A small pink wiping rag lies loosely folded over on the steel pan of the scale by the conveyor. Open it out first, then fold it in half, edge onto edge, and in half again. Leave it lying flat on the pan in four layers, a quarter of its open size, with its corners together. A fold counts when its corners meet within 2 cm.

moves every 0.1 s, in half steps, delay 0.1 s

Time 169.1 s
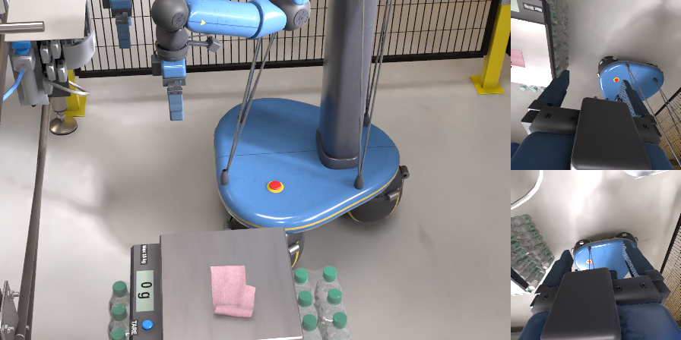C542 R423793699500600500489500599094e486743748 L462783616500600500489500599094e524749661

hold
R500506500 L500506500
R500518500e500518500 L500518500e500518500
R500534500e500536500 L500534500e500536500
R500544500e500544500 L500544500e500544500
R500544500e500542500 L500544500e502542500
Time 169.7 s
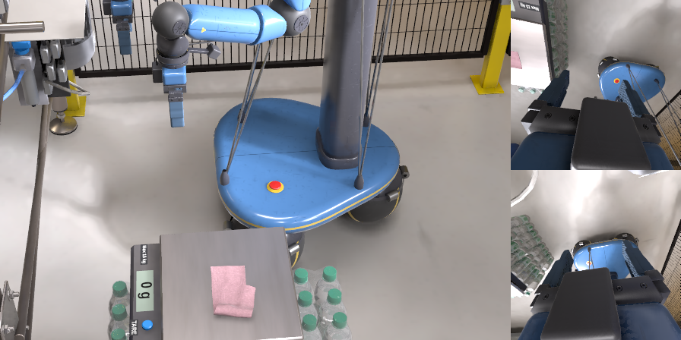C542 R423798699500600500489500599094e486747748 L462789616500600500489500599094e524752661

R500536500e500540500 L500536500e500540500
R500522500e500532500 L500522500e498532498
hold
hold
hold
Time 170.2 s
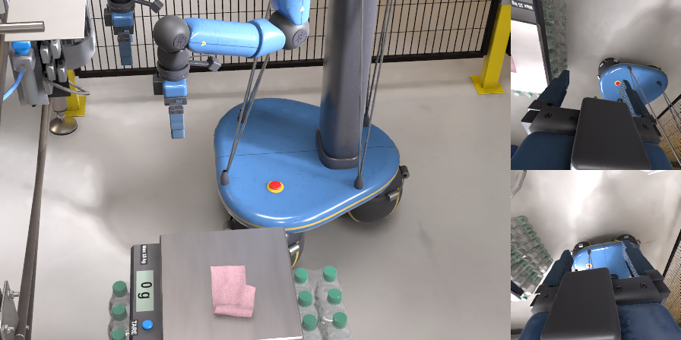C542 R423805699500600500489500599094e486756748 L462796616500600500489500599094e524762661

hold
L509506483500466500493
L517512463500432500486
L522516450500420500500
L524520442500420500479
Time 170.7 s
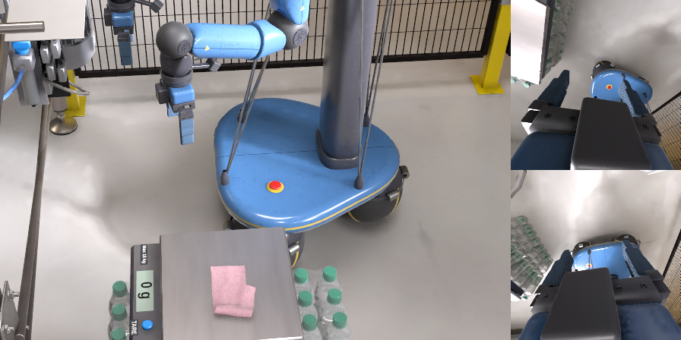C542 R423805699500600500489500599094e486755748 L465798611500600500457500590094e524761661

L525522436500422500500
L529524432500422500492
L531526427498420498500
L532528423498420498493
L534528423500422500500
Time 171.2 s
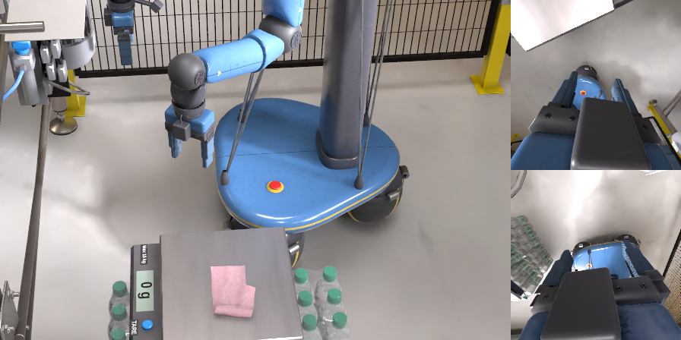C542 R423805699500600500489500599094e486755748 L472804592500600500406500535060e519761656

L534530421500422500493
L534534419498420500500
L534534419498420500493
L532534423498422498500
L530534425498422498493
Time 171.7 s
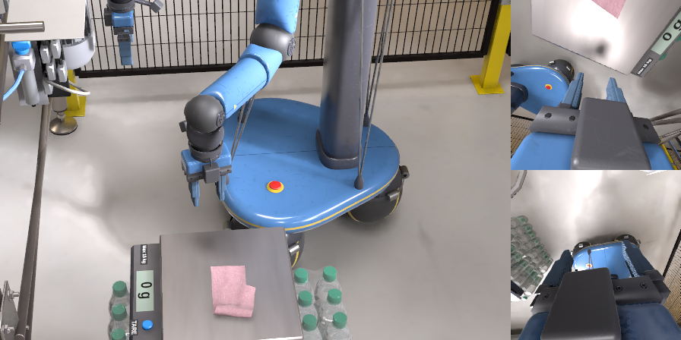C542 R423805699500600500489500599094e486755748 L482814570500600501408500460045e515759644

L529536430498420500500
L529536434498420500493
L526534440500422500500
L522530446500422500493
L519528454498420500500
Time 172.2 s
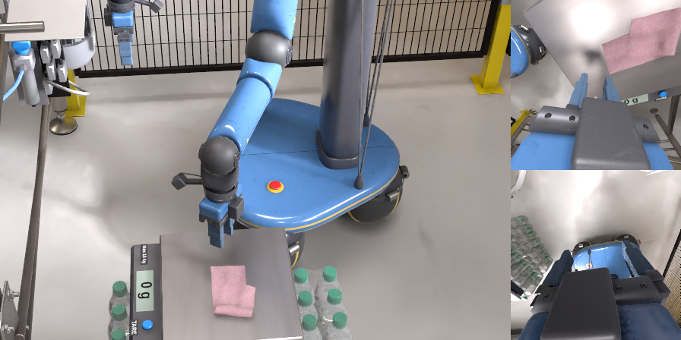C542 R423805699500600500489500599094e486755748 L489824551500600501462501408025e513755628

L515524463498426500500
L508514479498456500500
L502502494500486500500
L500498502500498498500
hold
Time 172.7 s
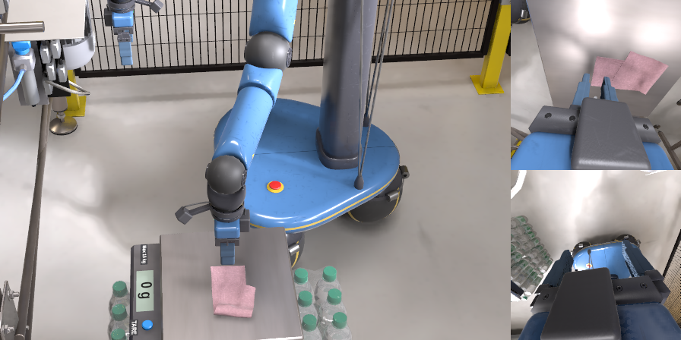C542 R423805699500600500489500599094e486755748 L492828545500600500505500400024e512751620

hold
L502526496
L502550494
L502546496
L502530498
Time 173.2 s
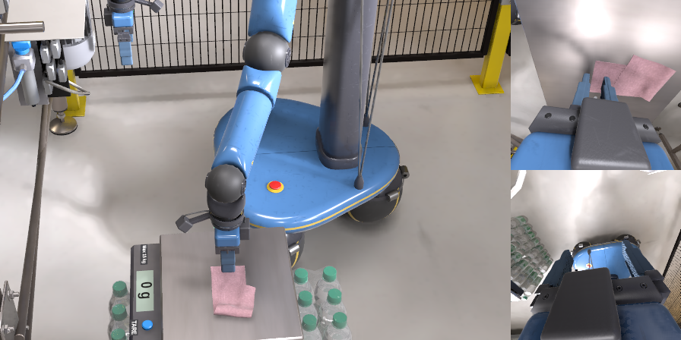C542 R423805699500600500489500599094e486755748 L492835544501600500504500400024e512750617

L500514500
L500506504
hold
hold
L500506504502500500493
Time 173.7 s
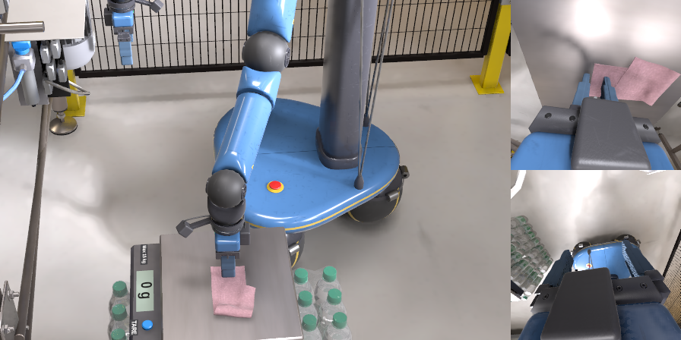C542 R423805699500600500489500599094e486755748 L492837544500600499504499400024e511749616

hold
hold
hold
L500506504502500500493
hold
L500506504502500500496
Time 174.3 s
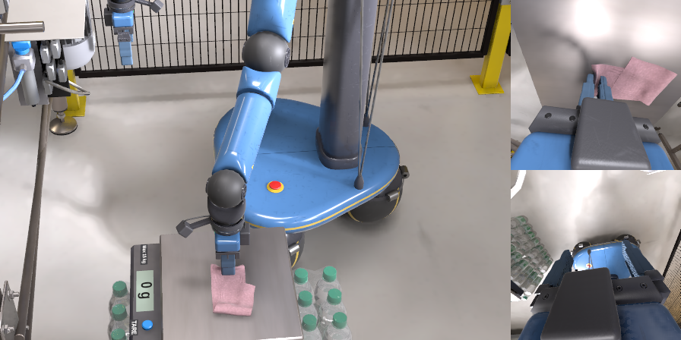C542 R423805699500600500489500599094e486755747 L492837544500600499504499400011e511749616

hold
L500506504502500500497
hold
L502502504500502500500
L506480504495514492500
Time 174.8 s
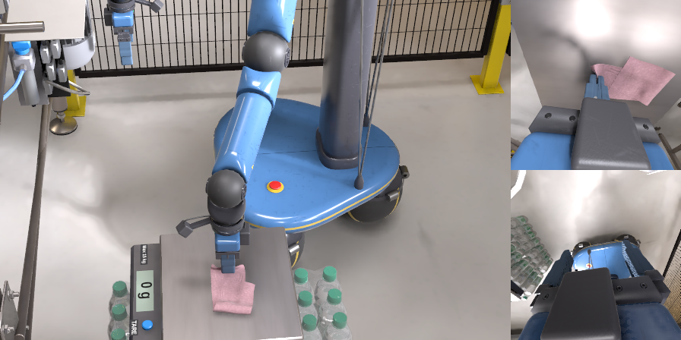C542 R423805699500600500489500599094e486755748 L492837544500600500504500400003e511749616

L512452505491530485500
L519430507491540481500
L529418510490544479500
L539410513492548477500
L549408516496552474500
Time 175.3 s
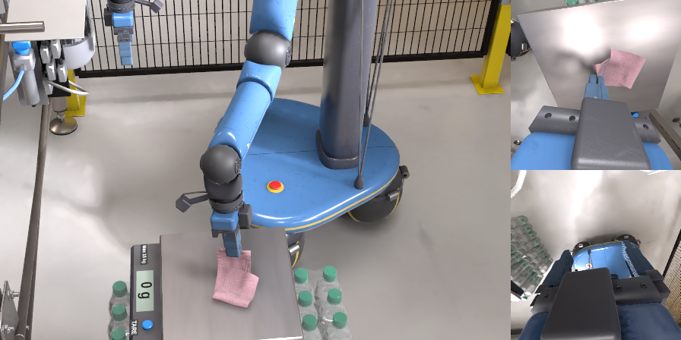C542 R423805699500600500489500599094e486755747 L497823545512599490476493403003e513754627

L558410518498556472500
L564410519500556472500
L568414521504556470500
L570420523506558469500
L568428521512560475500
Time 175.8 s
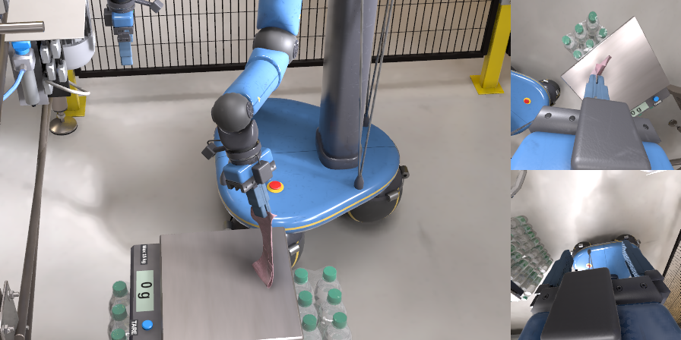C542 R423805699500600500489500599094e486755747 L512799550528593477430503429003e517759639

L562434519518560479500
L553442516523560480500
L543454513521558482500
L525474508513536489500
L508492503
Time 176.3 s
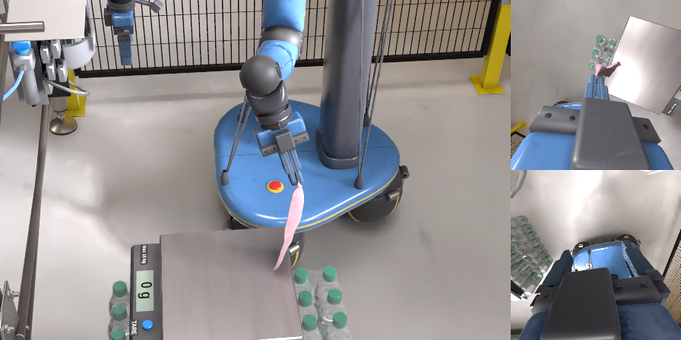C542 R423805699500600500489500599094e486755747 L528782555532591474406527480003e520760643

hold
hold
hold
hold
hold
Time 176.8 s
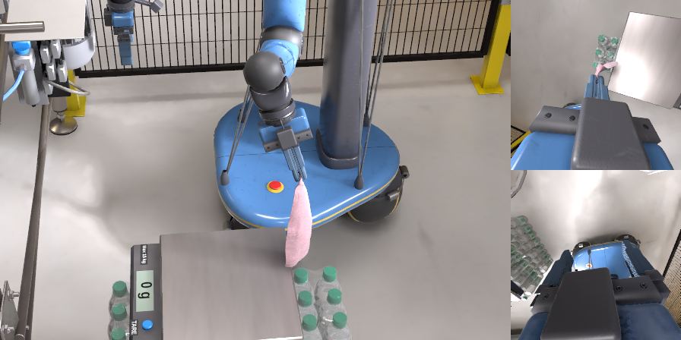C542 R423805699500600500489500599094e486755747 L529781555532591474406529485003e520760643

hold
hold
hold
hold
hold
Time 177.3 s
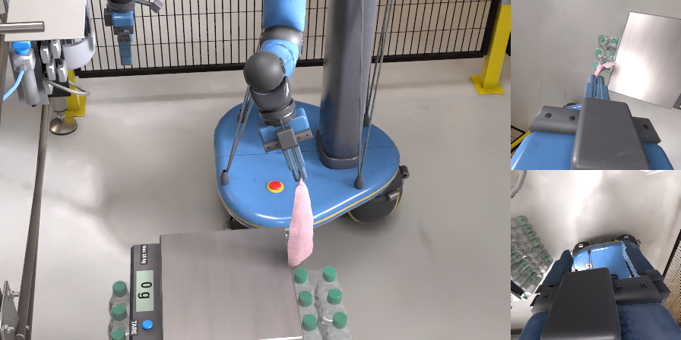C542 R423805699500600500489500599094e486755747 L529781555532591474406529485003e520760643

hold
hold
hold
hold
hold
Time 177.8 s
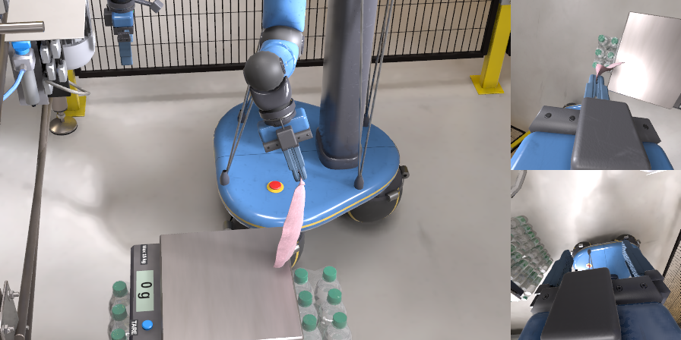C542 R423805699500600500489500599094e486755747 L529781555532591474406529485003e520760643

hold
hold
hold
hold
hold
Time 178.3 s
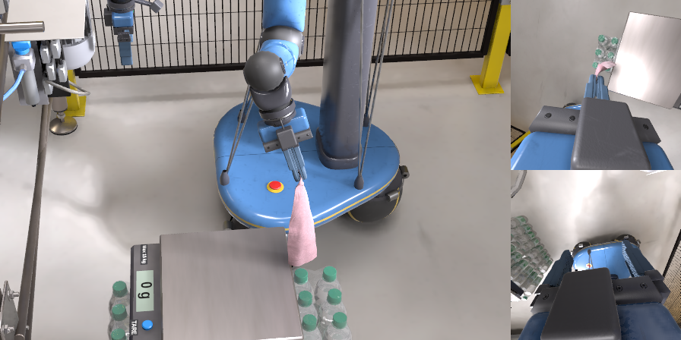C542 R423805699500600500489500599094e486755747 L529781555532591474406529485003e520760643

hold
hold
hold
hold
hold
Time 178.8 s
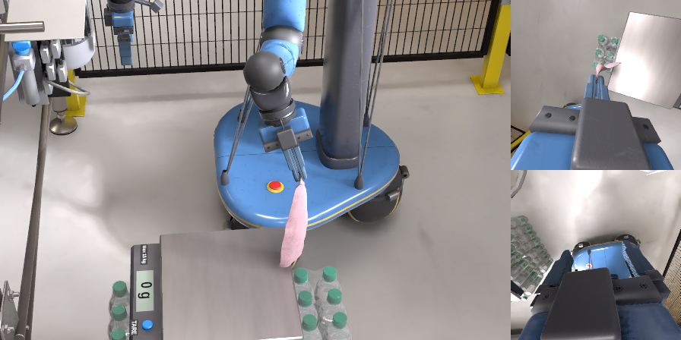C542 R423805699500600500489500599094e486755747 L529781555532591474406529485003e520760643

hold
hold
hold
hold
hold
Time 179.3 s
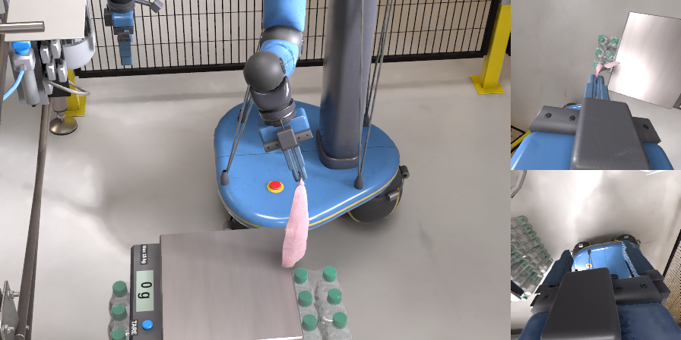C542 R423805699500600500489500599094e486755747 L529781555532591474406529485003e520760643

L490518499504502504500
L478538498507502508500
L468552496507500510500
L460562497507500510500
L449568494507500510500
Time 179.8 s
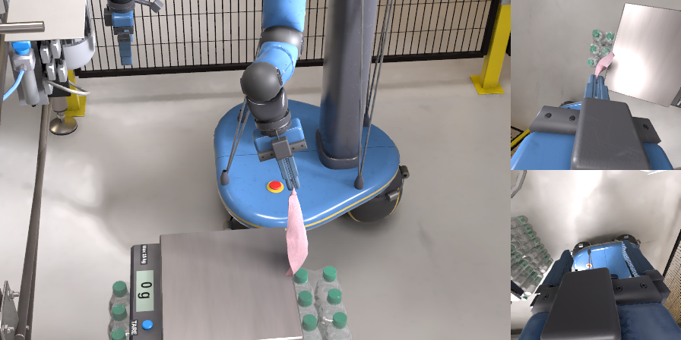C542 R423805699500600500489500599094e486755748 L525788555528593478404525486003e520759642

L441570494507500512500
L433572493507500512500
L425574492507500512500
L421572492509500509500
L417570490507500510500
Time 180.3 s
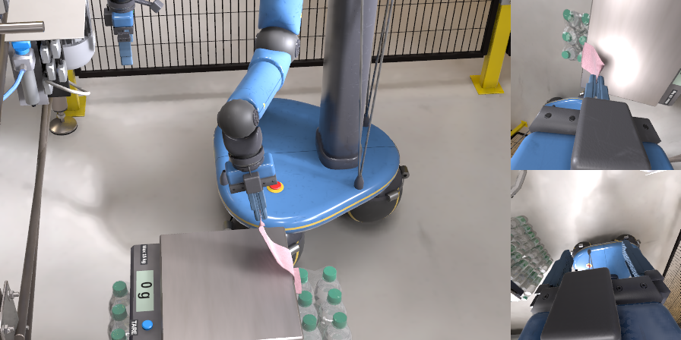C542 R423805699500600500489500599094e486755748 L507808553519597485402517487003e517758639

L415566490507502512500
L413560491507502512500
L413552491507500512500
L417544490507500512500
L423536490507500512500
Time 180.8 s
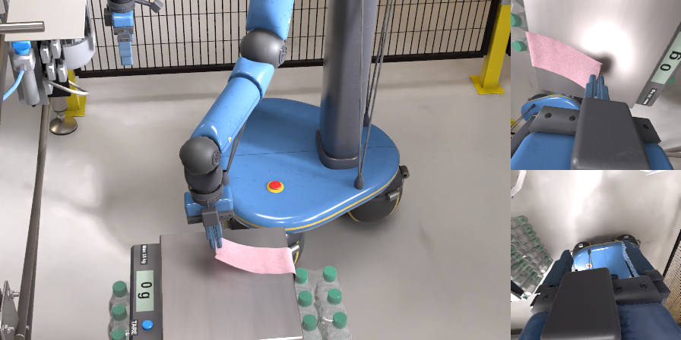C542 R423805699500600500489500599094e486755748 L484827550511599492401510489003e509754627

L429530491507500512500
L439522493507500512500
L451516494507500510500
L470508496504500506500
L486502499502502502526
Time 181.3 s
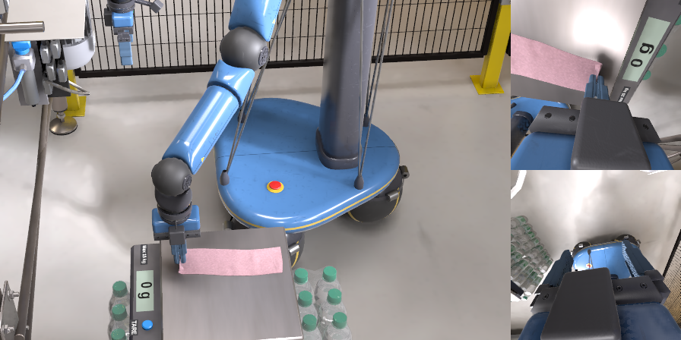C542 R423805699500600500489500599094e486755748 L465835548501600499401501489003e499745614

L496500500
hold
hold
hold
hold
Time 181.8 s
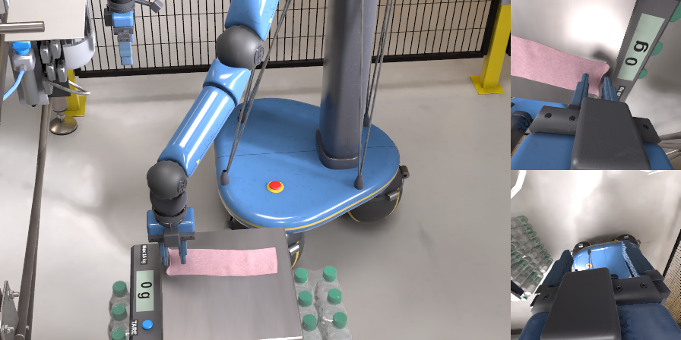C542 R423805699500600500489500599094e486755748 L464835548500600500401501490029e497743612

L500498500
L496486498
L490476499
L490478499
L492484501
hold
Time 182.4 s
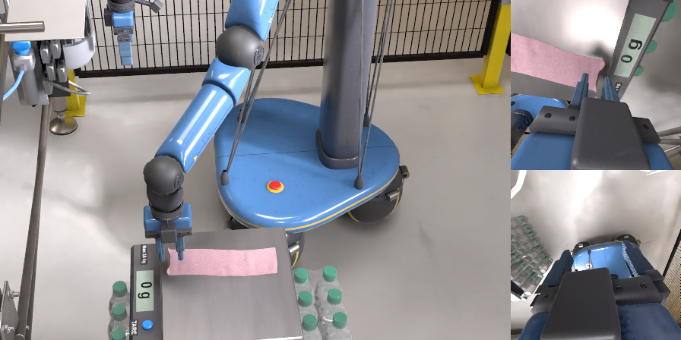C542 R423805699500600500489500599094e486755747 L462831548500600500401501490029e497744613

L498498500
hold
hold
L500516504500502500500
L499532508500504500500
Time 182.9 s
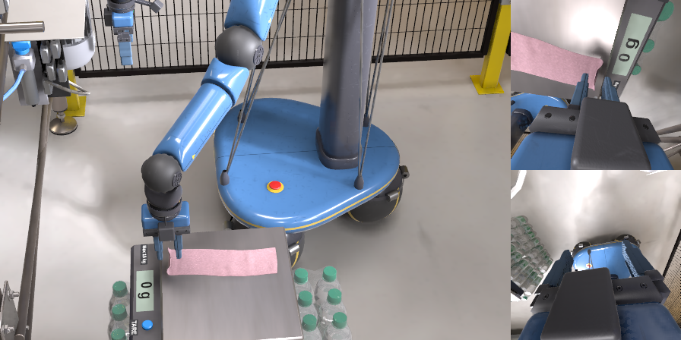C542 R423805699500600500489500599094e486755747 L461831548500600500401500490029e497744613

L498530506498504500500
L498520502
L500510500
L500502500
hold
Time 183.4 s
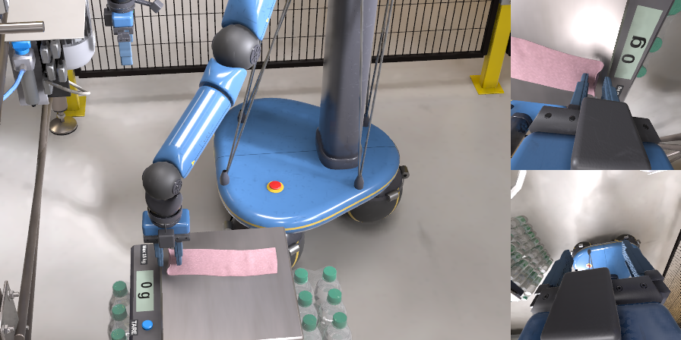C542 R423805699500600500489500599094e486755747 L461837549500600500400500492029e496742612

L500500500500500500493
hold
hold
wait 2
L500500500500500502493
hold
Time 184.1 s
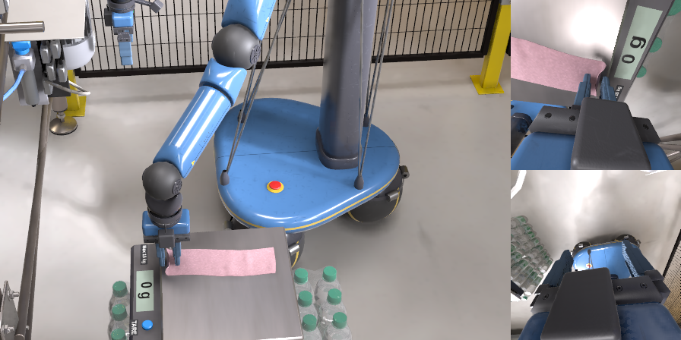C542 R423805699500600500489500599094e486755747 L461837549500600500400500492015e496742611

L500500502500500500494
hold
L500500500500500500497
hold
hold
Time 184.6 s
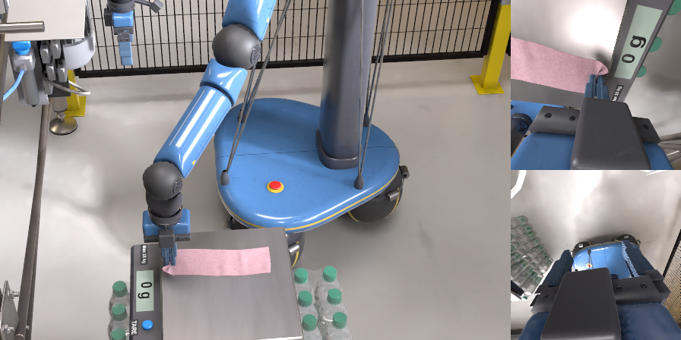C542 R423805699500600500489500599094e486755747 L461837549500600500400500492003e496742612

L502496500
L514474499500502506497
L528450500501502510500
L548430502499502512500
L560418503499502514500
L571420505501502512500
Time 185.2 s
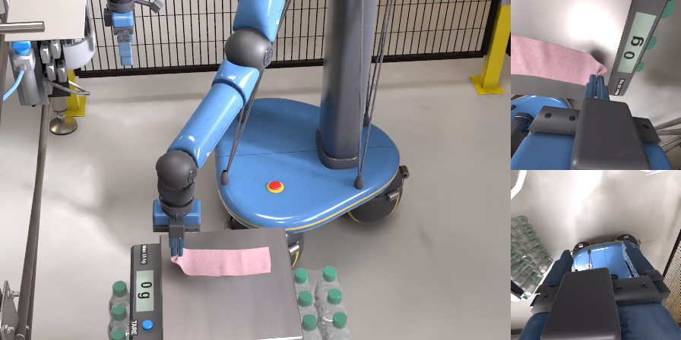C542 R423805699500600500489500599094e486755747 L467827549494600499400494493003e504750620

L577424504501502512500
L571438505499502512500
L560452503499502512500
L538472503501502508500
hold
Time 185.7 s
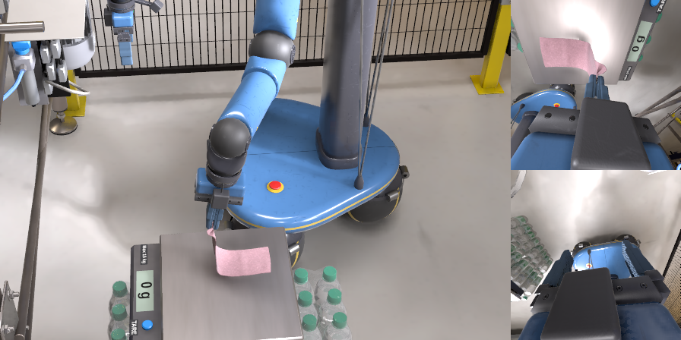C542 R423805699500600500489500599094e486755747 L486808550481598499402481495003e515755628

hold
hold
hold
hold
hold
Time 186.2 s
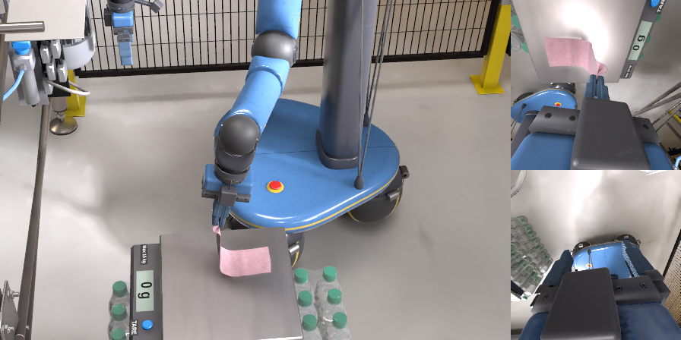C542 R423805699500600500489500599094e486755747 L487807550480598499402480495003e516755629

hold
L520518500500498504500
L544538503499498508500
L558556504499498512500
L565566505499498510500
L565570505499496508500
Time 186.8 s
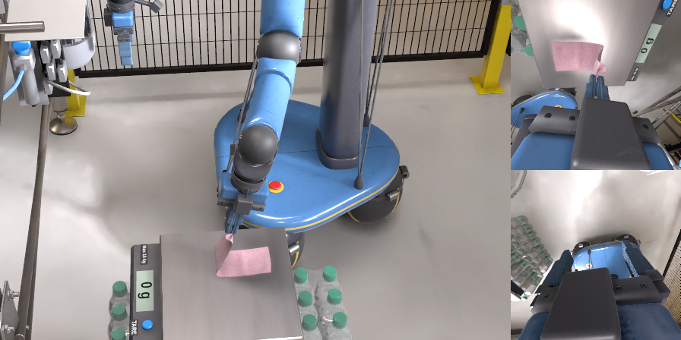C542 R423805699500600500489500599094e486755747 L495815551475597499403475494003e519756631

L563572505499496508500
L554562504499498510500
L544548503499498508500
L526530502498498504500
L512512501500498502526
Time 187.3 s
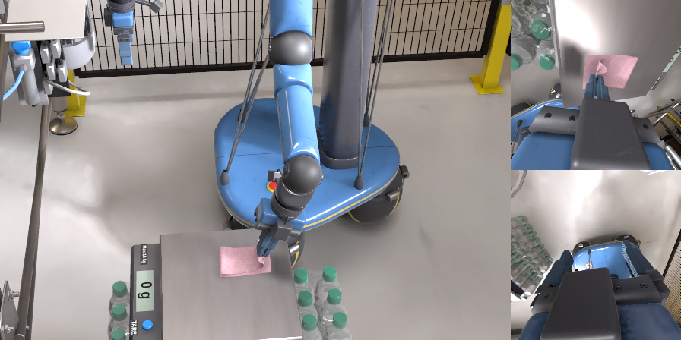C542 R423805699500600500489500599094e486755748 L511833552467594497406466492003e525756630

L504502500500500500500
hold
hold
hold
hold
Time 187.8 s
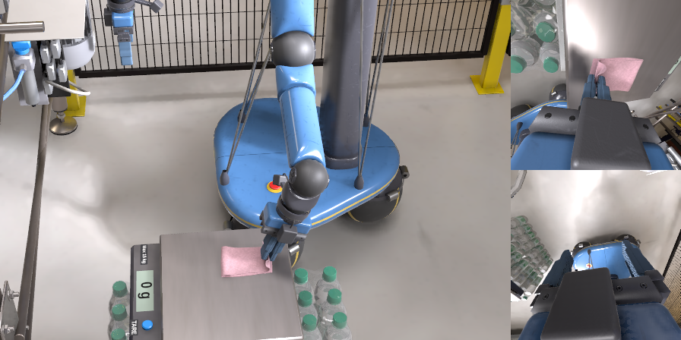C542 R423805699500600500489500599094e486755748 L513835552466594497406466492014e526756630

hold
hold
L502496500
L510480501
L512462501500500498497
L490462499501500488500
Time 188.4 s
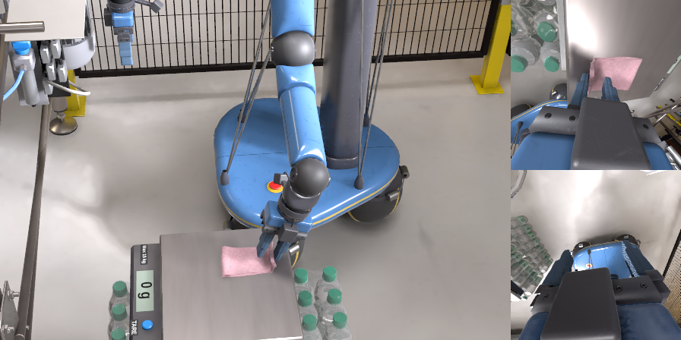C542 R423805699500600500489500599094e486755747 L514833552466594497406466492029e526756630

L464470499502502476496
L444484498502504472500
R500500500 L431494495502504472500
L429504495502502472500
L432512497502502472496
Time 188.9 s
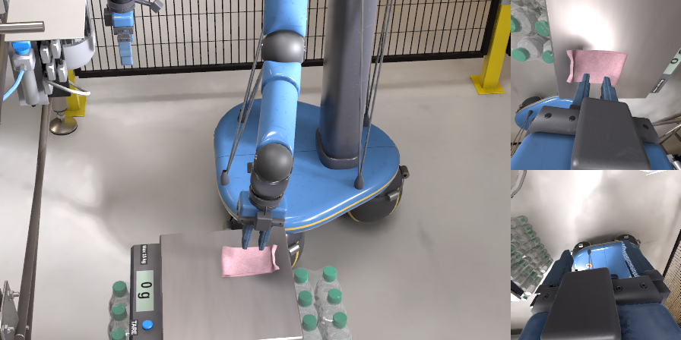C542 R423805699500600500489500599094e486755748 L503826551486599499401486493025e520756631

L439518495502502472500
L450520496502502474500
L470512498501502484500
hold
hold
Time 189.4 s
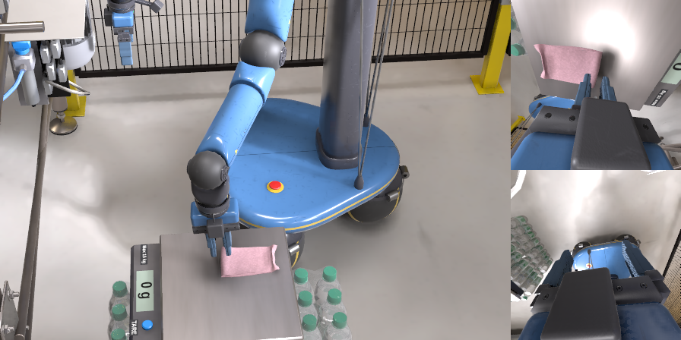C542 R423805699500600500489500599094e486755748 L488830550510599500401510495021e509752623

hold
L534494503500498504504
L568490503501498508508
L590492503501496510500
L597498505499496508505
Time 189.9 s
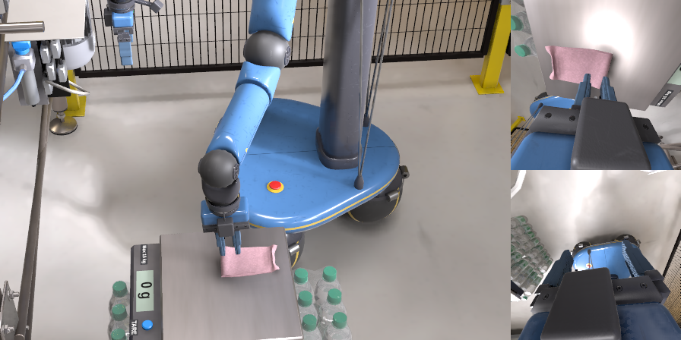C542 R423805699500600500489500599094e486755748 L496829551507600500400507494028e513754626

L585516506499496508500
L560532503501496508500
L530536502500498504500
L510528499
L500516500
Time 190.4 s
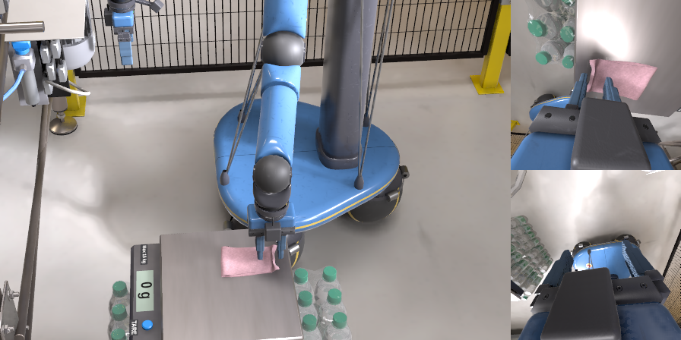C542 R423805699500600500489500599094e486755748 L515834551500600500400500491033e521755628

hold
L500498500
L500498500500500500493
hold
hold
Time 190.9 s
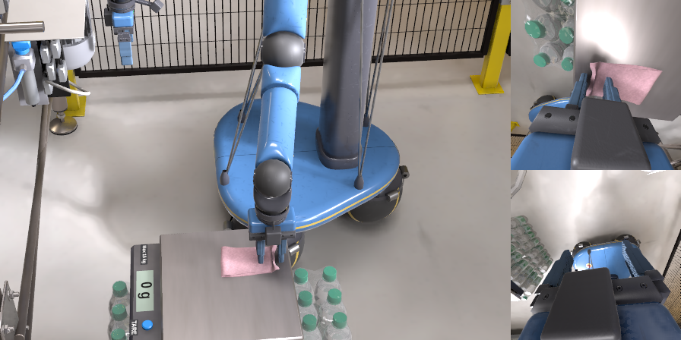C542 R423805699500600500489500599094e486755748 L515836551500600500400500491033e520755628

L500498500500500500493
hold
L500500500500500500493
hold
L500500500500500500496
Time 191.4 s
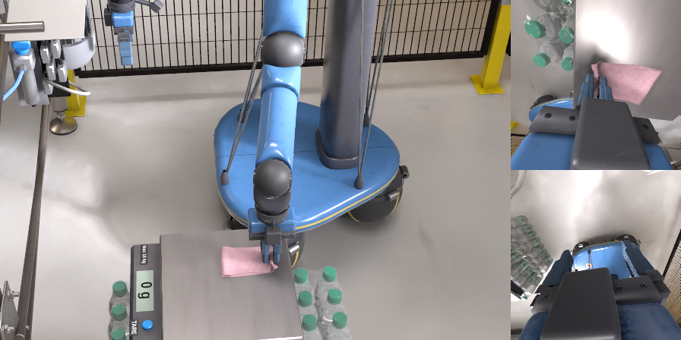C542 R423805699500600500489500599094e486755748 L515836551500600500400500491012e521755628

hold
L500498500500500500497
hold
hold
L498496500
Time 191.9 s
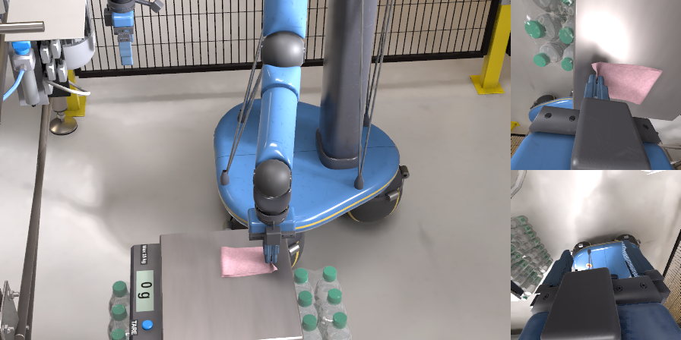C542 R423805699500600500489500599094e486755748 L515836551500600500400500491003e520755628

L484472499498500506497
L468446496499500510500
L452430496499500512500
L437422495499500514500
L427422493499500514500
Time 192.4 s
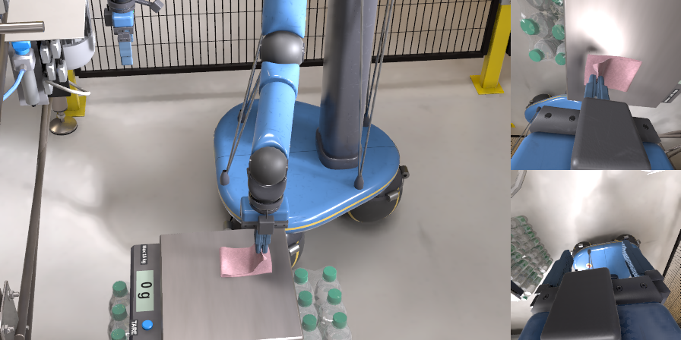C542 R423805699500600500489500599094e486755748 L508826551494600499401494491003e520756630

L423428492499500514500
L429442493501500514500
L441456494501500512500
L466476497499500508500
hold
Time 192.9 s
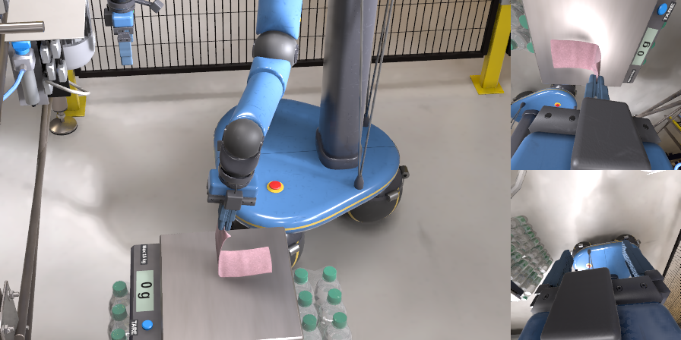C542 R423805699500600500489500599094e486755748 L489808549482598499402482491003e516755628

hold
hold
L500500500
hold
hold
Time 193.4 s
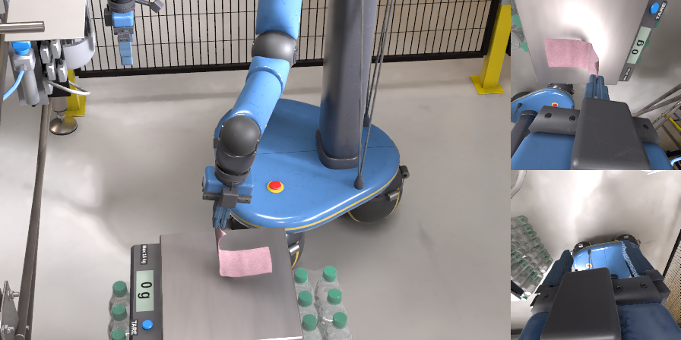C542 R423805699500600500489500599094e486755748 L487807549480598498402480491003e516755628

hold
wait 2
L518518503500500504500
L538538505501500508500
L553554506499498510500
L559566508499498510500
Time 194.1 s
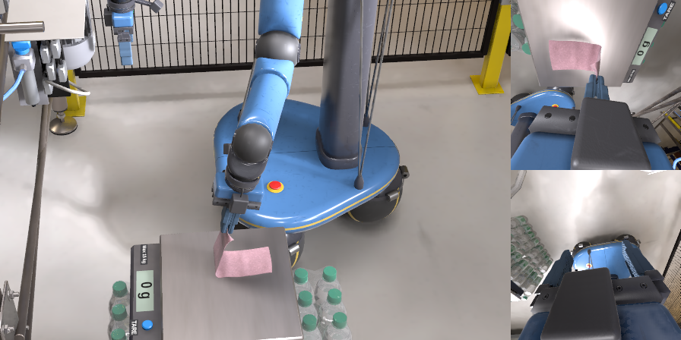C542 R423805699500600500489500599094e486755748 L493813549477597498403477491003e518756629

L559572508499498510500
L555570506499498510500
L547562506499500508500
L538548505497500508500
L524528502
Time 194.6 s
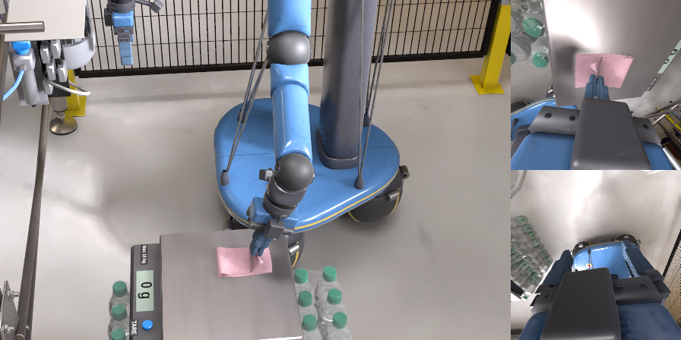C542 R423805699500600500489500599094e486755748 L508832551467594497406467490003e524756630

L512512501500500502526
L504502500500500500500
hold
hold
hold
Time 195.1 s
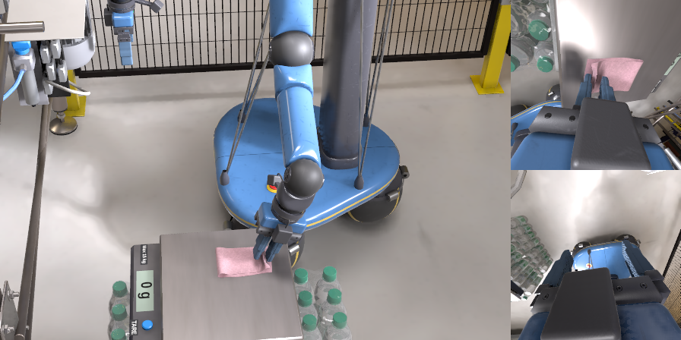C542 R423805699500600500489500599094e486755748 L510834551466594496407466490026e525756630

hold
L502496502
L510480501
L512464501500500498500
L494462500501502488497
L468470500502502476500
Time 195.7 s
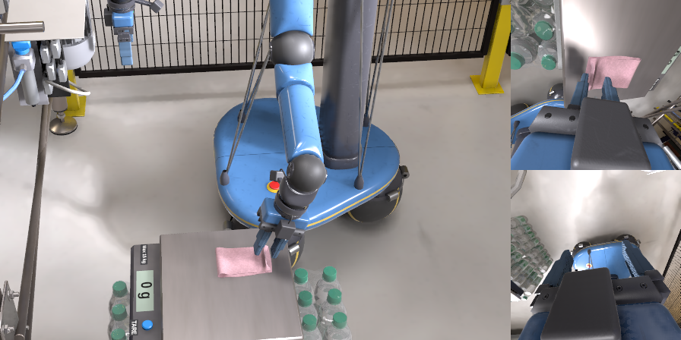C542 R423805699500600500489500599094e486755748 L512830551466594496406466490029e525757631

L450482498504504472500
L440494497504504472497
L437506495502504472500
L438514497502504472500
L444516496502504472500
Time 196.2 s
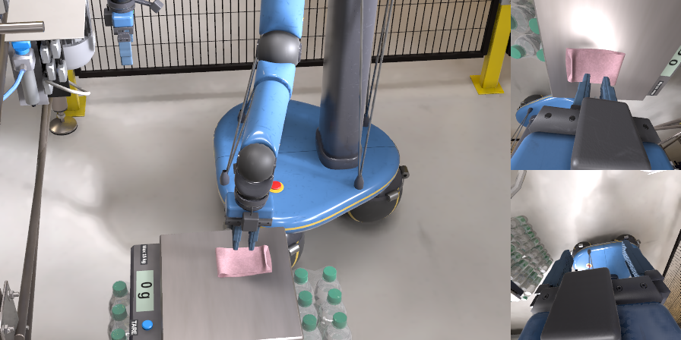C542 R423805699500600500489500599094e486755748 L498827551492600499401492493023e517756629

L454518498502504474500
L474512500501502484500
L492504501500500494497
L502498500500500500500
L502498500
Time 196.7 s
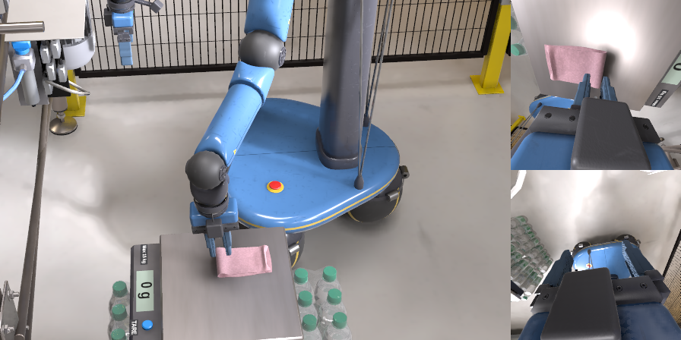C542 R423805699500600500489500599094e486755748 L488830550511599500401511495023e509752623

hold
hold
hold
L497518492500494500500
L495534484500488500500
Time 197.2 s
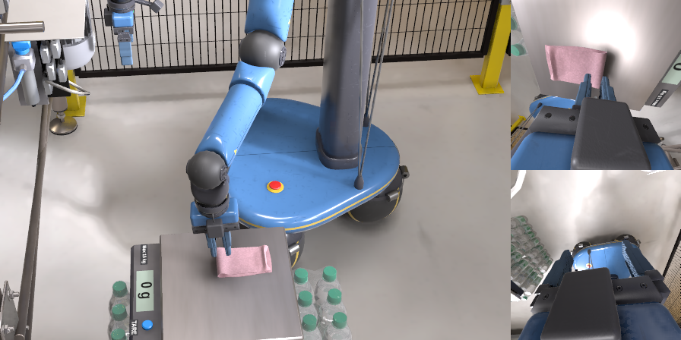C542 R423805699500600500489500599094e486755748 L489830550510599500401510495020e509752623

L497532488
L500524496
L500512500
hold
L500504504502500500493
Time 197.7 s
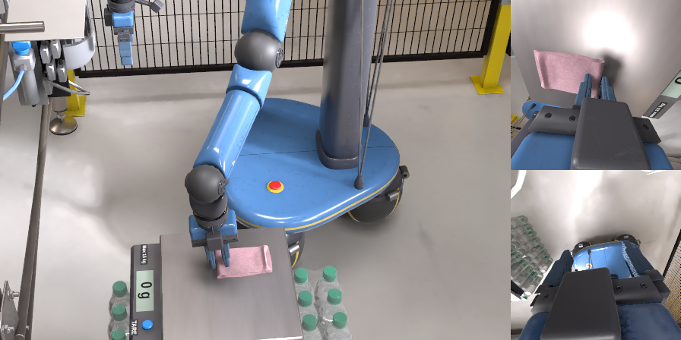C542 R423805699500600500489500599094e486755748 L488837548510599501401510490020e507749617

hold
L500504504500500500493
hold
L502504502502500500494
L502504502502500498495
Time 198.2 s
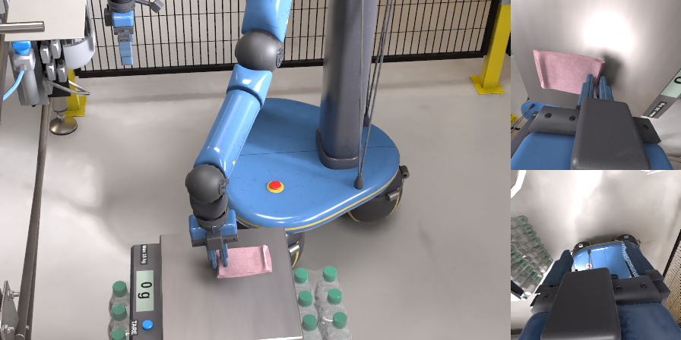C542 R423805699500600500489500599094e486755748 L488837548509600500401509490013e508749618

L502502502500500498497
hold
L500504502500500500497
hold
L506496502500500506500
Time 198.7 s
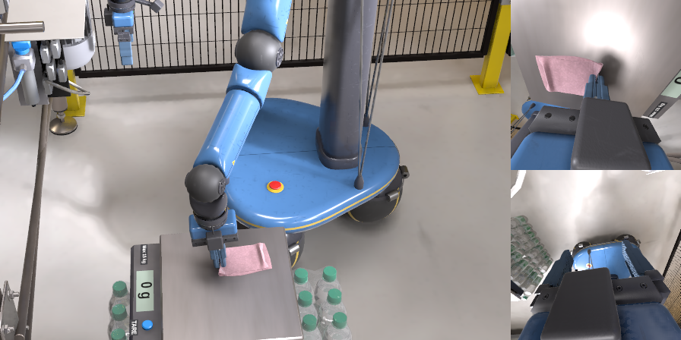C542 R423805699500600500489500599094e486755748 L488837548510599501401510490003e507749618

L514474503499500514500
L524456504498502520497
L532444504498502522500
L538444505498500520500
L536454503498500520500
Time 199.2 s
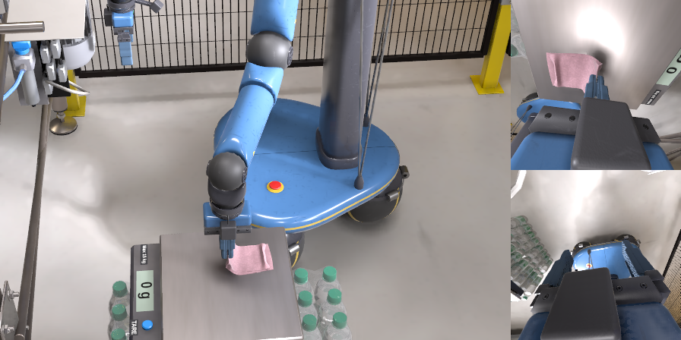C542 R423805699500600500489500599094e486755748 L493828549496600499401496490002e514754625

L526470502499502516500
L512486501501502508500
hold
hold
L516512503499498508500
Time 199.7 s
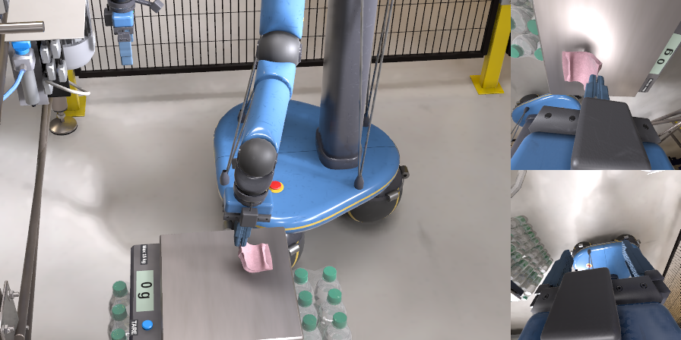C542 R423805699500600500489500599094e486755748 L498821549485599499402485491002e518756629

L535524505499496516500
L545534509497496518500
L547536508497498516500
L543536509497498516500
L535530507497496516500
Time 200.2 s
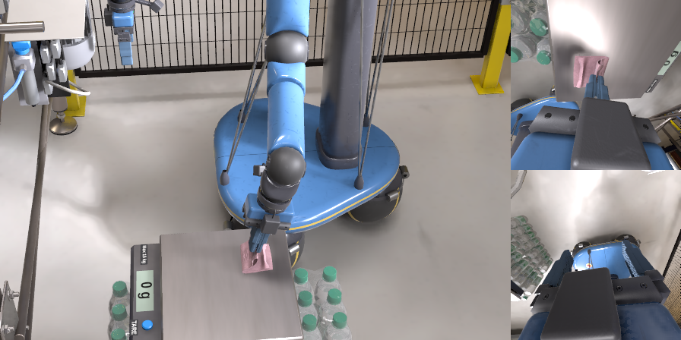C542 R423805699500600500489500599094e486755748 L507828551473596497404473489002e523757631

L523520506
L512510503500500502526
hold
hold
hold
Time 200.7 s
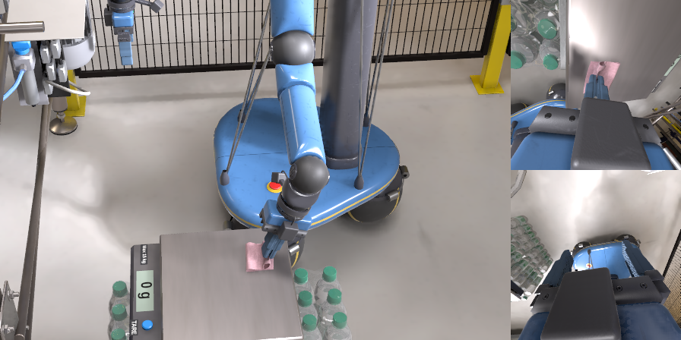C542 R423805699500600500489500599094e486755748 L513833552466594496407466488005e526757631

hold
hold
L502496500
L510480501
L516460503500500500511
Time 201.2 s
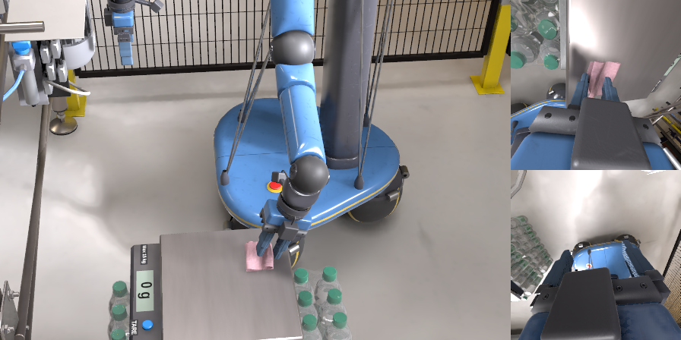C542 R423805699500600500489500599094e486755748 L513832552466594496407466488028e526757631

L516444503502500494500
L512432501501500490521
L506424502501500488500
L502420502503500488529
L500422500503500488500
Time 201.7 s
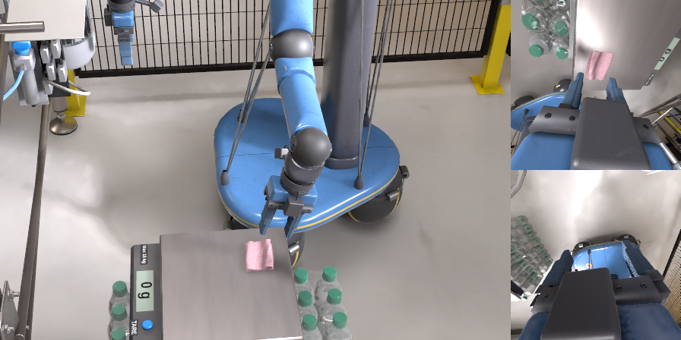C542 R423805699500600500489500599094e486755748 L517815553473596496404473488053e525758635

L500434500503500488500
L500462500501500492500
hold
hold
L500500500
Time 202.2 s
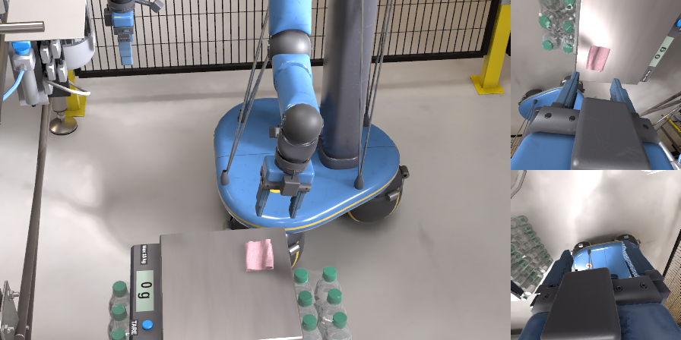C542 R423805699500600500489500599094e486755748 L517803553481598497403480487060e524757633

L498502500500500500460
L494520506502500494460
L491540513501500490460
L487554515501500488500
L487562515501500488500
L489566513501500488460
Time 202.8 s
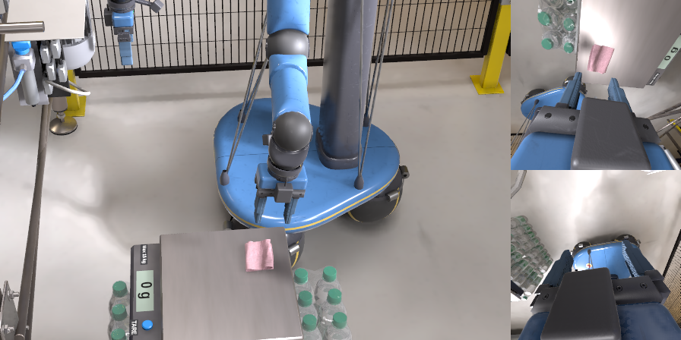C542 R423805699500600500489500599094e486755748 L515811555487599498402487487044e523758636

L491566511501500488470
L495558508501500488500
L498552504501500488500
L498546502501500492500
L500540500
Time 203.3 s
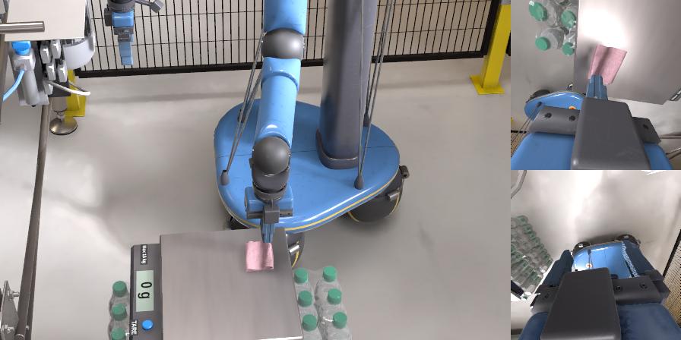C542 R423805699500600500489500599094e486755748 L513828557499600500401499487000e521758636

L500530500
L500520500
hold
hold
L500484500
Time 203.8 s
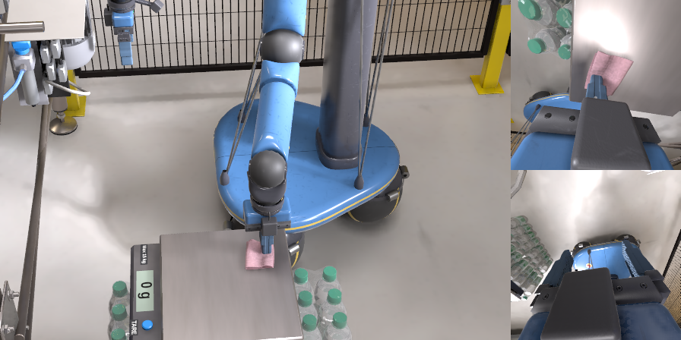C542 R423805699500600500489500599094e486755748 L512836557500600500401500487000e520757634

L500464500500500500530
L502438500
L506418500500500500540
L510412493500500500540
L513414487500500500540
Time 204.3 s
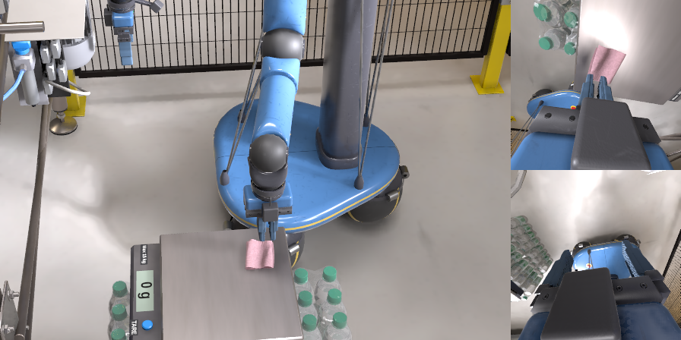C542 R423805699500600500489500599094e486755748 L513823557500600500401500487019e521758637

L515424483500500500526
L513442481
L505468488
L502490496
hold
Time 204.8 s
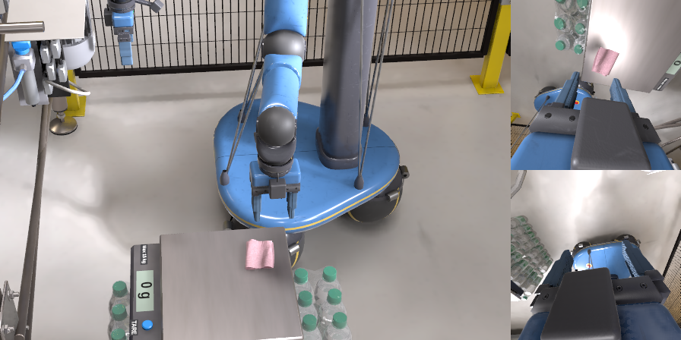C542 R423805699500600500489500599094e486755748 L516805553500600500401500487060e521757633

hold
L496518506500504500460
L493540511500506500460
L491554513500506500460
L491558515500506500500
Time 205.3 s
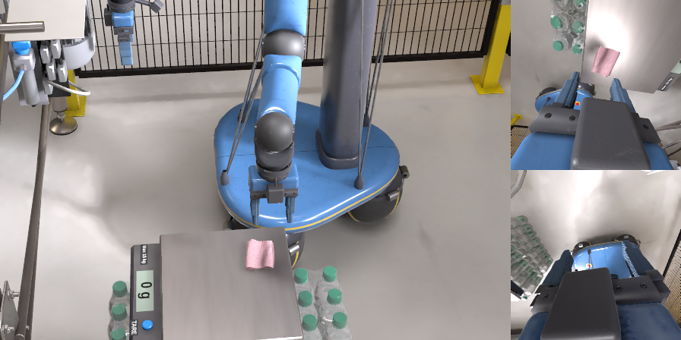C542 R423805699500600500489500599094e486755748 L515811555500600500401500490060e521757634

L493560515500508500460
L495560510500508500460
L497556508500506500500
L499550508500506500500
L499542510
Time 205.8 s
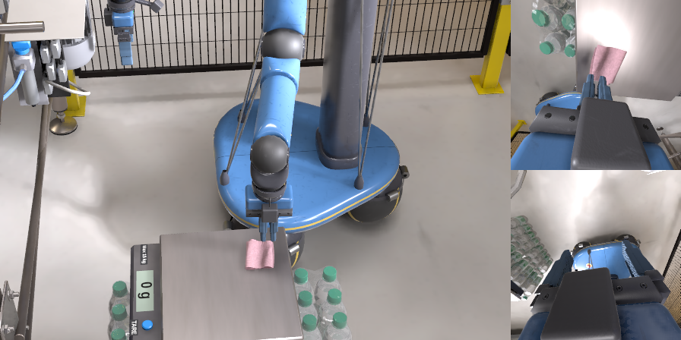C542 R423805699500600500489500599094e486755748 L513828558500600500400500497003e521758636

L499538512
L499528514
L499518512
L498510506
L500506502
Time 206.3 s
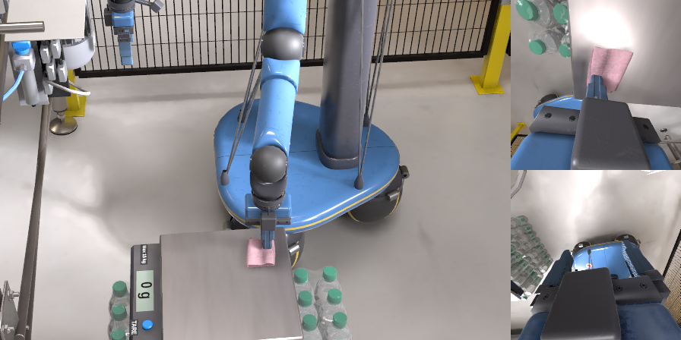C542 R423805699500600500489500599094e486755748 L513836561500600500400500498000e521758638

hold
L500500500
L500484500
L500462500500500500530
L504436500
L506418500500500500540
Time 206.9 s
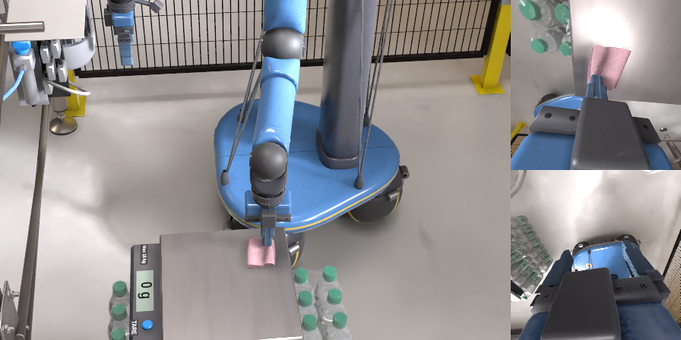C542 R423805699500600500489500599094e486755748 L513832561500600500400500498000e521759639

L510412493500500500540
L513412485500500500540
L512424479500500500526
L511442481
L507468487
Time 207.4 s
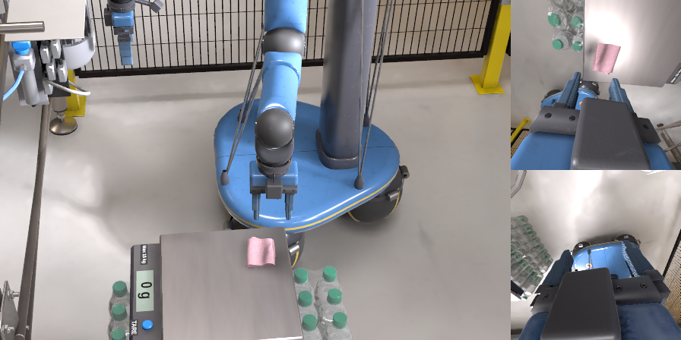C542 R423805699500600500489500599094e486755748 L516809558500600499400500498060e521758638

L504490496
hold
hold
hold
hold
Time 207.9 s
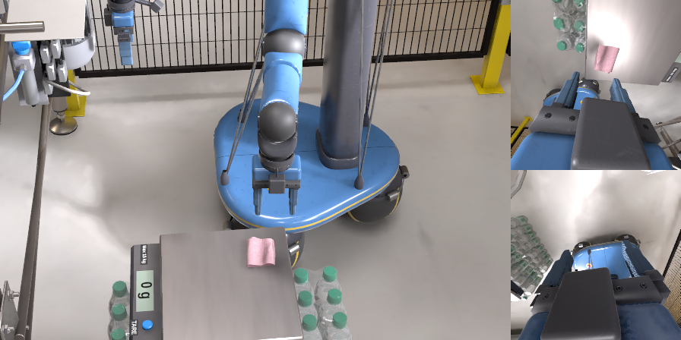C542 R423805699500600500489500599094e486755748 L517805557500600500400500498060e521758636

hold
hold
hold
hold
hold
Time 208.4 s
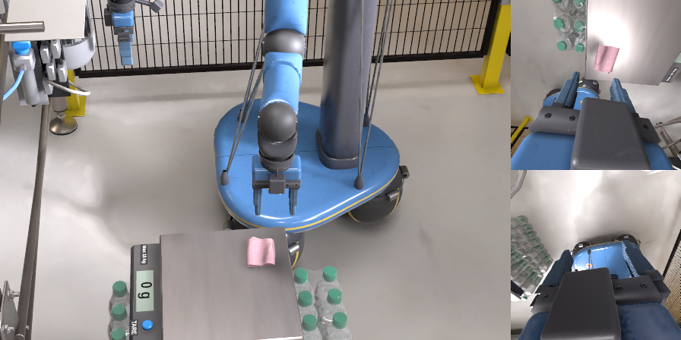C542 R423805699500600500489500599094e486755748 L517805557500600500400500498060e521758636

done
